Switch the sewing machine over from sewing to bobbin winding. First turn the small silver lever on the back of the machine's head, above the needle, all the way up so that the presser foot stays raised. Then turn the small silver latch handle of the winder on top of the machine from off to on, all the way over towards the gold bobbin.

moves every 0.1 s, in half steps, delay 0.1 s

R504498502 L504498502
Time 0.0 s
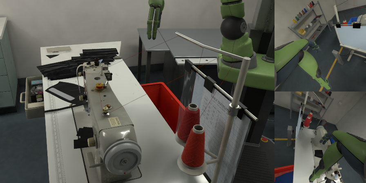C530 R520577502500600500478500403118t515472641i523610644m506610644e593497586 L639565452500600500523500597118t515527641i523390644m506390644e732496519

Ri499500500m500498500
Ri497500500m499475497
Ri495500500m498442479
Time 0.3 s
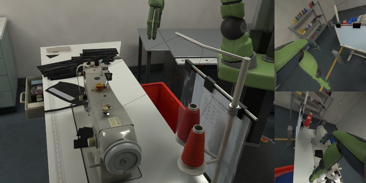C530 R520577502500600500478500403118t515472641i523610644m506610644e593497586 L639565452500600500523500597118t515527641i523390644m506390644e732496519

Ri494500500m500433451
Ri495500500m502456450
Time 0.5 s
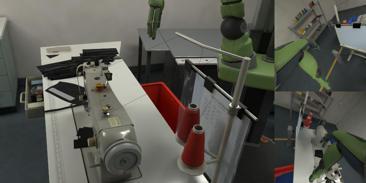C530 R520577502500600500478500403107t515472641i520610644m504578638e593497586 L639565452500600500523500597118t515527641i523390644m506390644e732496519

Rm502484464
hold
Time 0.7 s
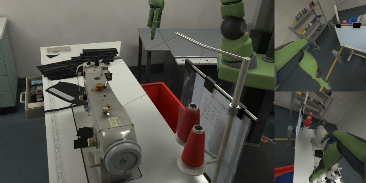C530 R520577502500600500478500403086t515472641i516610644m506537598e593497586 L639565452500600500522500597118t515527641i523390644m506390644e732496519

Rm500499493
hold
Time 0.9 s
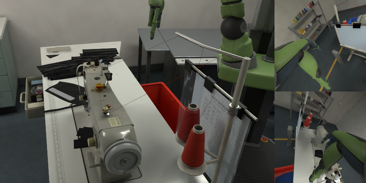C530 R520577502500600500478500403085t515472641i515610644m506534584e593497586 L639565452500600500522500597118t515527641i523390644m506390644e732496519

R500502500500504500500
R497514496502510501500
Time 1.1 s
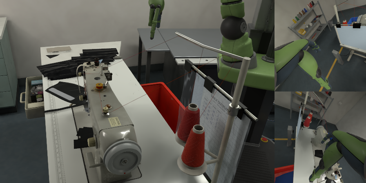C530 R520577502500600500478500403085t515472641i515610644m506534582e593497586 L639565452500600500522500597118t515527641i523390644m506390644e732496519

R490532492502518501500
R485550490501526503500
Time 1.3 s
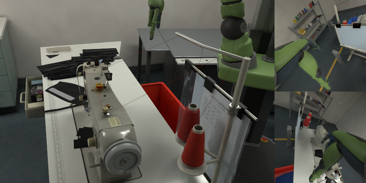C530 R520578501500600501475501403085t515472641i515610644m506534581e593497585 L639565452500600500522500597118t515527641i523390644m506390644e732496519

R479566493501534503500
R474580497500540504500
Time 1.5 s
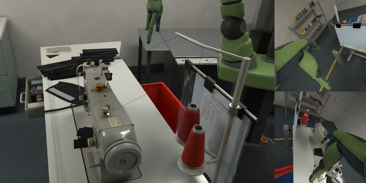C530 R518582500500600501468501405085t515472641i515610644m506534581e592497584 L639565452500600500522500597118t515527641i523390644m506390644e732496519

R469590506497544505500
R469598515494546506500
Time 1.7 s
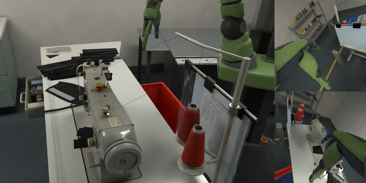C530 R516589500499600502457501410085t515472641i515610644m506534581e590497582 L639565452500600500522500597118t515527641i523390644m506390644e732496519

R473598524490544506500
R477598530488542505500
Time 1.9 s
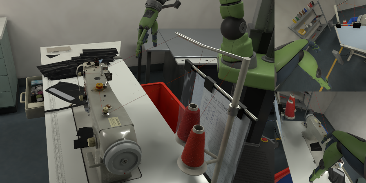C530 R512598500498600500444499417085t515472641i515610644m506534581e587498580 L639565452500600500522500597118t515527641i523390644m506390644e732496519

R483586532485534503500
R488568530486526501500
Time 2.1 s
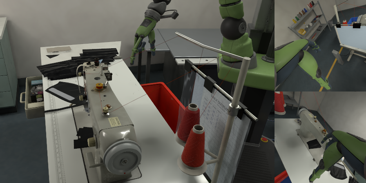C530 R510608503496600497433496426085t515472641i515610644m506534581e585499578 L639565452500600500522500597118t515527641i523390644m506390644e732496519

R493550526488520500500
R496540525489516499500
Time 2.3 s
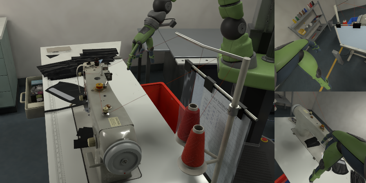C530 R508615505496600493427492432085t515472641i515610644m506534581e582500577 L639565452500600500522500597118t515527641i523390644m506390644e732496519

R498538524488514498500
R496546528483516498500
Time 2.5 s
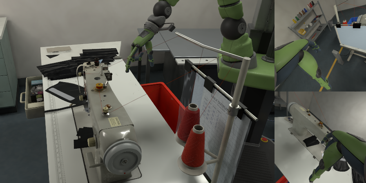C530 R508619507495599490423490437085t515472641i515610644m506534581e580501576 L639565452500600500522500597118t515527641i523390644m506390644e732496519

R498562533474520493500
R497570539469524490500
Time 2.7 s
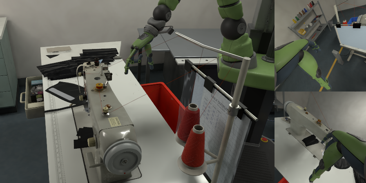C530 R507623509496599486420488441085t515472641i515610644m506534581e578502576 L639565452500600500522500597118t515527641i523390644m506390644e732496519

R496566541464524487500
R492556539462522486500
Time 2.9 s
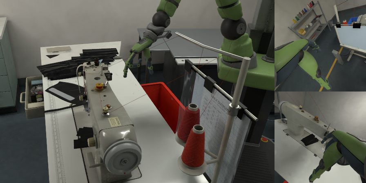C530 R507630512497597477416485448085t515472641i515610644m506534581e574504575 L639565452500600500522500597118t515527641i523390644m506390644e732496519

R487548536460520485500e439540494
R481544535460518485500
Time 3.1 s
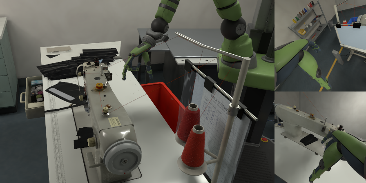C530 R506635514499594465411483457085t515472641i515610644m506534581e569507574 L639565452500600500522500597118t515527641i523390644m506390644e732496519

R473540533460518485500
R464536537460516485500
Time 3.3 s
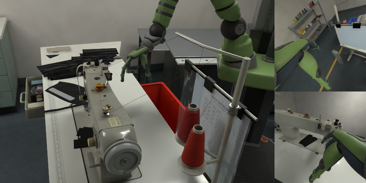C530 R504639517501589454408483464085t515472641i515610644m506534581e563511574 L639565452500600500522500597118t515527641i523390644m506390644e732496519

R457534541460516485500
R454532543458514484500
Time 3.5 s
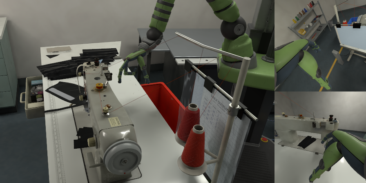C530 R501643519503582443406483471085t515472641i515610644m506534581e557516575 L639565452500600500522500597118t515527641i523390644m506390644e732496519

R451532544458514484500
R450530546458512484500
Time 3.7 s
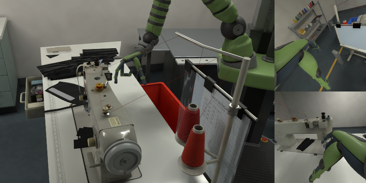C530 R497645522504574433404485478085t515472641i515610644m506534581e551522576 L639565452500600500522500597118t515527641i523390644m506390644e732496519

R449528543458510484500
R451524539458506484500
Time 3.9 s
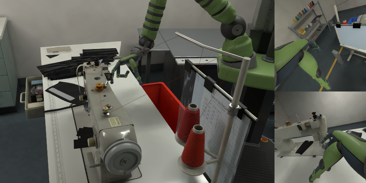C530 R492648526505564424402488483085t515472641i515610644m506534581e545529579 L639565452500600500522500597118t515527641i523390644m506390644e732496519

R455522532457504483500
R462520520459500482500
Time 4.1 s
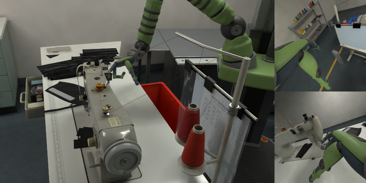C530 R487650529506553416401491487085t515472641i515610644m506534581e539536582 L639565452500600500522500597118t515527641i523390644m506390644e732496519

R469520503463498484500
R481516485471496486500
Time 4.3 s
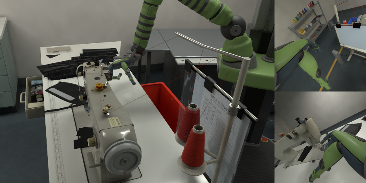C530 R484651531509541409401495488085t515472641i515610644m506534581e535544585 L639565452500600500522500597118t515527641i523390644m506390644e732496519

R492514473480494491500
R499508472489496496500
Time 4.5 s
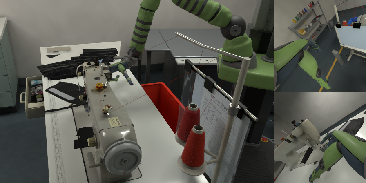C530 R481653530512531406401498487085t515472641i515610644m506534581e532550587 L639565452500600500522500597118t515527641i523390644m506390644e732496519

R503504481494498499500
hold
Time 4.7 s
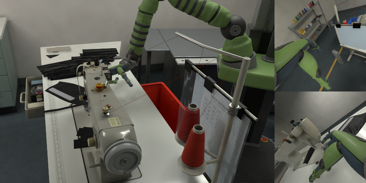C530 R481654527514527405401500485085t515472641i515610644m506534581e531553586 L639565452500600500522500597118t515527641i523390644m506390644e732496519

R502498501500500500500
hold
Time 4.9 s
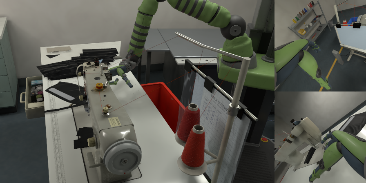C530 R481654526514526404401500485085t515472641i515610644m506534581e530554586 L639565452500600500522500597118t515527641i523390644m506390644e732496519

hold
R507498488
R510498474
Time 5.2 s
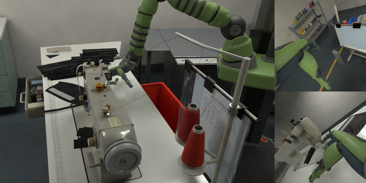C530 R481654526514526404401500485085t515472641i515610644m506534581e530554586 L639565452500600500522500597118t515527641i523390644m506390644e732496519

R514498462
R514498462
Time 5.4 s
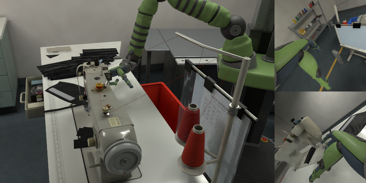C530 R482654524514526404401500485085t515472641i515610644m506534581e530554585 L639565452500600500522500597118t515527641i523390644m506390644e732496519

R516498466
R520496472
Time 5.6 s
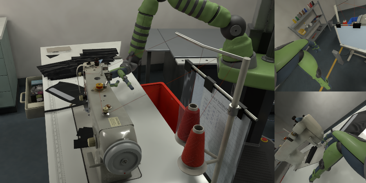C530 R483654520514526405401500485085t515472641i515610644m506534581e530554584 L639565452500600500522500597118t515527641i523390644m506390644e732496519

R526494487
R528492499
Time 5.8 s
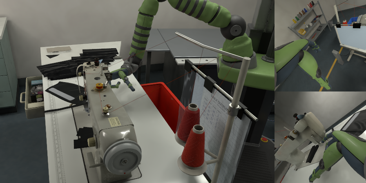C530 R484654517514526404401500485085t515472641i515610644m506534581e530553583 L639565452500600500522500597118t515527641i523390644m506390644e732496519

R531490510
R534486512
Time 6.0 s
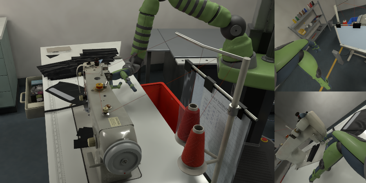C530 R486654517514526404401500485087t515472641i515615643m506534581e531552583 L639565452500600500522500597118t515527641i523390644m506390644e732496519

R536480513i501491503
R535476515i502484505
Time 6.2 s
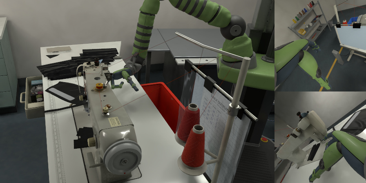C530 R489653517515526405401501485091t515472641i514622640m506534581e531551583 L639565452500600500522500597118t515527641i523390644m506390644e732496519

R533472515i502481506
R528470511i502482505
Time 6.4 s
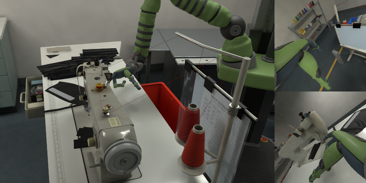C530 R491651518515526405401501485089t515472641i514620641m506534581e532549583 L639565452500600500522500597118t515527641i523390644m506390644e732496519

R525468509i502483504
R523466508i502482504
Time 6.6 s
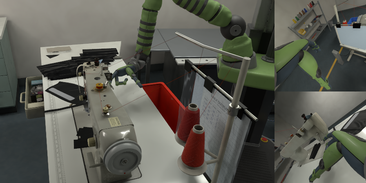C530 R493649519515526405401501485088t515472641i514617642m506534581e533547584 L639565452500600500523500597118t515527641i523390644m506390644e732496519

R519464506i503482504
R516464504i503482504
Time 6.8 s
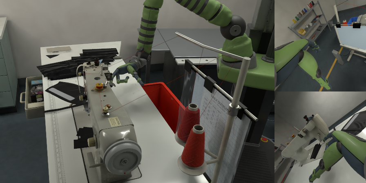C530 R495647520515526405401501485087t515472641i514615642m506534581e535544584 L639565452500600500522500597118t515527641i523390644m506390644e732496519

Ri503482504 L504498502
R506484501i503489502
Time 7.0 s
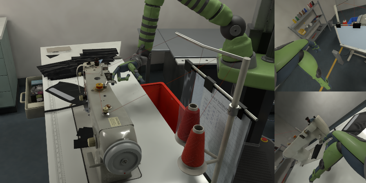C530 R496644520515526405401501485083t515472641i515606644m506534581e537541584 L639565452500600500522500597118t515527641i523390644m506390644e732496519

Ri505490502
Ri505491502
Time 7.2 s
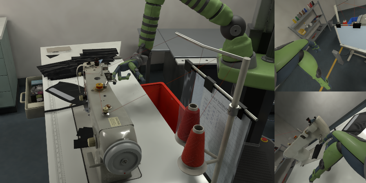C530 R496643520515526405401502485083t515472641i513606644m506534581e537540584 L639565452500600500522500597118t515527641i523390644m506390644e732496519

Ri506492502
R507492499i506493502
R512504502i506494502
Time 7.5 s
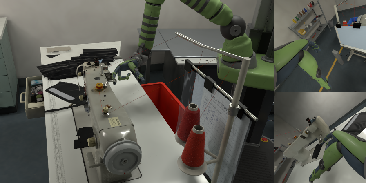C530 R496643520515526405401502485082t515472641i513606644m506534581e537540584 L639565452500600500522500597118t515527641i523390644m506390644e732496519

R522512505i506494502
R538510509i506494502
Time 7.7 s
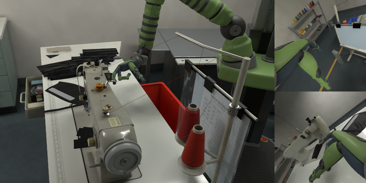C530 R496643520515526405401502485083t515472641i514608644m506534581e537540584 L639565452500600500522500597118t515527641i523390644m506390644e732496519

R550496509
R551474498498504504500i501500500
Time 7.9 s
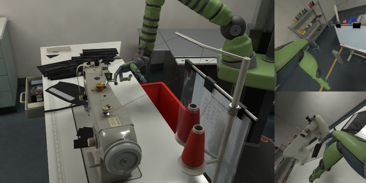C530 R499645521515526404401502485082t515472641i518605645m506534581e536542585 L639565452500600500522500597118t515527641i523390644m506390644e732496519

R545454484496510503500i496507498
R537432457492518502500i496507498
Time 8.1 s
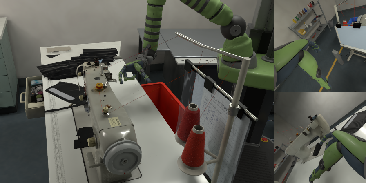C530 R504644521514526404401500486081t515472641i520602646m506534581e537540585 L639565452500600500522500597118t515527641i523390644m506390644e732496519

R529418434489524503500i497505499
R520414413486530504500
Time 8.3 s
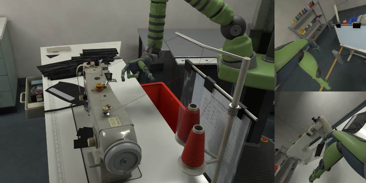C530 R507638518509524403400500491083t515472641i516608644m506534581e540535584 L639565452500600500522500597118t515527641i523390644m506390644e732496519

R514416403486534504500
R502424396485536503500
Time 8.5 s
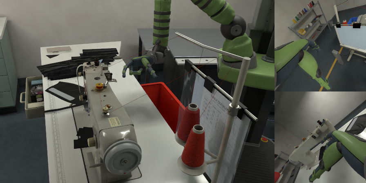C530 R508630510499520402400498500085t515472641i515610644m506534581e543530580 L639565452500600500522500597118t515527641i523390644m506390644e732496519

R491432391486536501500
R475448386485536503500
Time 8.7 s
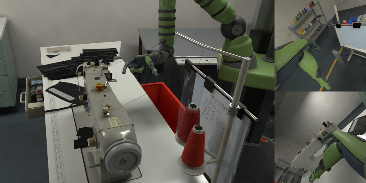C530 R508623501488516402401498512085t515472641i515610644m506534581e546527575 L639565452500600500522500597118t515527641i523390644m506390644e732496519

R463462384485536503500
R451478385486536504500e469546431
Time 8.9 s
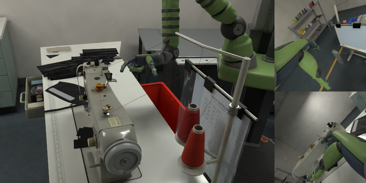C530 R505617490477511403403498523085t515472641i515610644m506534581e546527570 L639565452500600500523500597118t515527641i523390644m506390644e732496519

R443488387487534502500
R443498396488530500500
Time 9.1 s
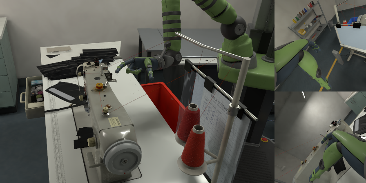C530 R500615480467506406406498533085t515472641i515610644m506534581e544530563 L639565452500600500522500597118t515527641i523390644m506390644e732496519

R448500408490524501500
R465502426495516502500
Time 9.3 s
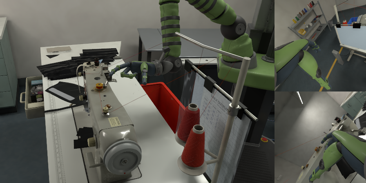C530 R494614470458503410409499542085t515472641i515610644m506534581e541536557 L639565452500600500522500597118t515527641i523390644m506390644e732496519

R481502444497510501500
R500500462
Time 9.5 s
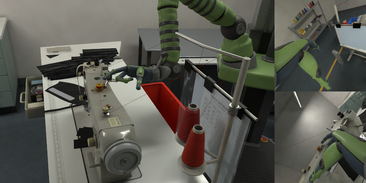C530 R490615462452501412412500548085t515472641i515610644m506534581e539540552 L639565452500600500522500597118t515527641i523390644m506390644e732496519

R514498471
R523498478
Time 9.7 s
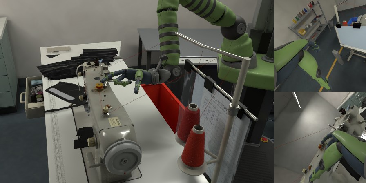C530 R489615458451500413413500549085t515472641i515610644m506534581e539542549 L639565452500600500522500597118t515527641i523390644m506390644e732496519

R527498480
R528498481i500498500
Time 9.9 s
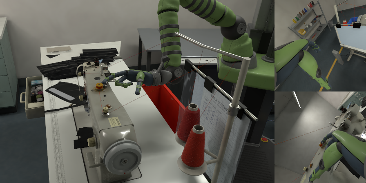C530 R490615456450500413413500550086t515472641i515612644m506534581e539543547 L639565452500600500522500597118t515527641i523390644m506390644e732496519

R529498480i500494501
R532498479i499489503
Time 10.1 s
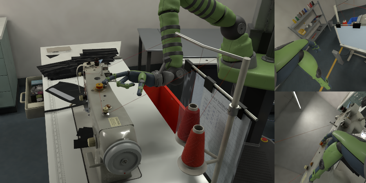C530 R492615455450500413413500550089t515472641i516619641m506534581e539544546 L639565452500600500523500597118t515527641i523390644m506390644e732496519

R533498481i499485504
R529498484i498480505
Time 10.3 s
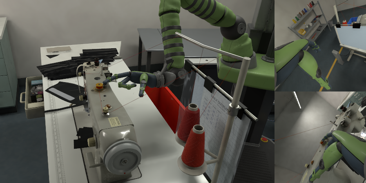C530 R494615453450500414414500550092t515472641i516623640m506534581e539544545 L639565452500600500523500597118t515527641i523390644m506390644e732496519

Ri498474507 L504498502
R521498491i498470508
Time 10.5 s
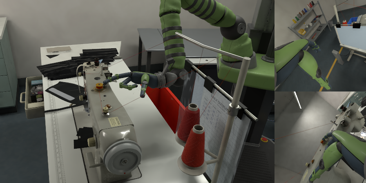C530 R494615453450500414414499550094t515472641i516628638m506534581e539544544 L639565452500600500523500597118t515527641i523390644m506390644e732496519

R522498489i498466508 L506498501
Ri498462508
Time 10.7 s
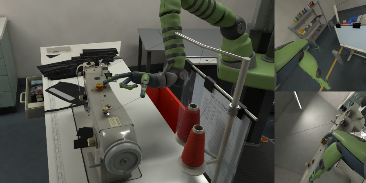C530 R494615453450500414414499550094t515472641i516628638m506534581e539544544 L639565452500600500522500597118t515527641i523390644m506390644e732496519

R521498491i498459508
R517498502499494497500i498456508
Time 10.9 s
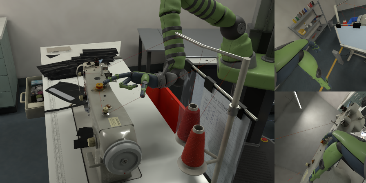C530 R494615453450500414414499550093t515472641i516627638m506534581e539544544 L639565452500600500522500597118t515527641i523390644m506390644e733496519

R509496521501492498500i498454508 L502500501
R508494548502486496500i499452507
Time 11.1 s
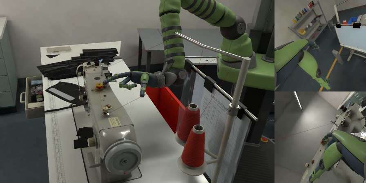C530 R494615454451500413413499549091t515472641i516622640m506534581e539544544 L639565452500600500522500597118t515527641i523390644m506390644e733496519

R509490571504482497500i499455505
R525488589505480496500i498461502
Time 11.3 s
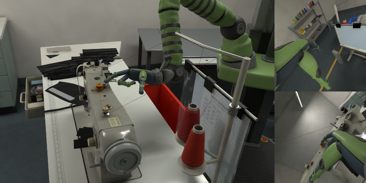C530 R493614458454501411411499545085t515472641i517610644m506534581e540541548 L639565452500600500522500597118t515527641i523390644m506390644e732496519

R537486595505478496500e522444576 L504496502
R538482598505478496500i500515500
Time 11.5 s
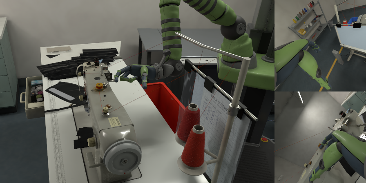C530 R496613465461503408408499539068t515472641i514577646m506534581e541537553 L639565452500600500522500597118t515527641i523390644m506390644e732496519

R539480599506476497500i501531499 L498498504
R545478593505478498500i501529498
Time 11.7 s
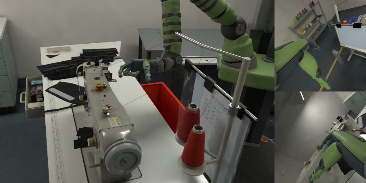C530 R500612474467505406406500533074t515472641i514588647m506534581e544531560 L639565452500600500522500597118t515527641i523390644m506390644e732496519

R547480585505480498500
R541484566504484497500i500506499
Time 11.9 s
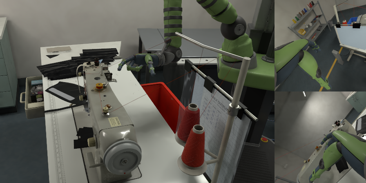C530 R504610483474507404404499526083t515472641i515607645m506534581e548526566 L639565452500600500523500597118t515527641i523390644m506390644e732496519

R532486545503488499500
R522492523
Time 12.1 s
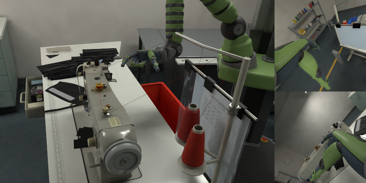C530 R508609489478508403402500522084t515472641i515610644m506534581e551521570 L639565452500600500523500597118t515527641i523390644m506390644e732496519

R510496510
hold
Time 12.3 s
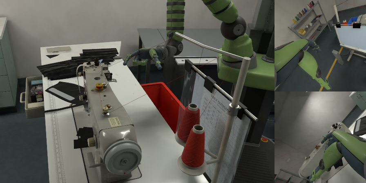C530 R510609490480509402402500520085t515472641i515610644m506534581e553520572 L639565452500600500523500597118t515527641i523390644m506390644e732496519

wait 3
R502496501
R504494502
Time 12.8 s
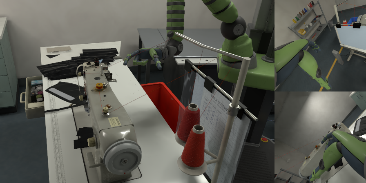C530 R509609491480509402402500520085t515472641i515610644m506534581e553520572 L639565452500600500523500597118t515527641i523390644m506390644e732496519

hold
hold
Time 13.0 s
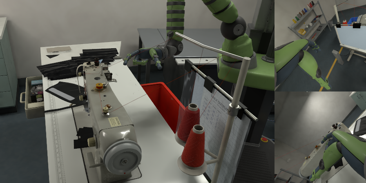C530 R510609491480509402402500520085t515472641i515610644m506534581e553519572 L639565452500600500522500597118t515527641i523390644m506390644e732496519

hold
hold
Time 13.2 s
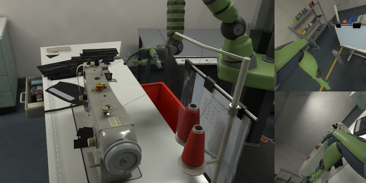C530 R510608491480509402402500520085t515472641i515610644m506534581e553519572 L639565452500600500522500597118t515527641i523390644m506390644e732496519

hold
hold
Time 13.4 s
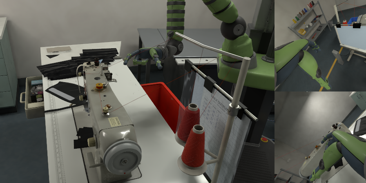C530 R510608491480509402402500520085t515472641i515610644m506534581e553519572 L639565452500600500522500597118t515527641i523390644m506390644e732496519

hold
hold
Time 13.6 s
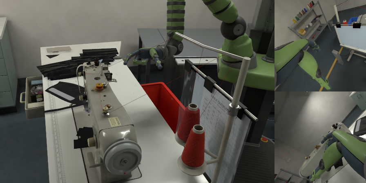C530 R510608491480509402402500520085t515472641i515610644m506534581e553519572 L639565452500600500522500597118t515527641i523390644m506390644e732496519

hold
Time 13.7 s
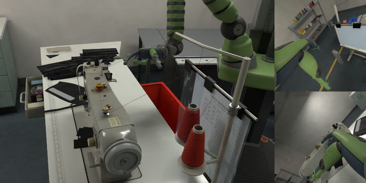C530 R510608491480509402402500520085t515472641i515610644m506534581e553519572 L639565452500600500522500597118t515527641i523390644m506390644e732496519

hold
hold
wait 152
done
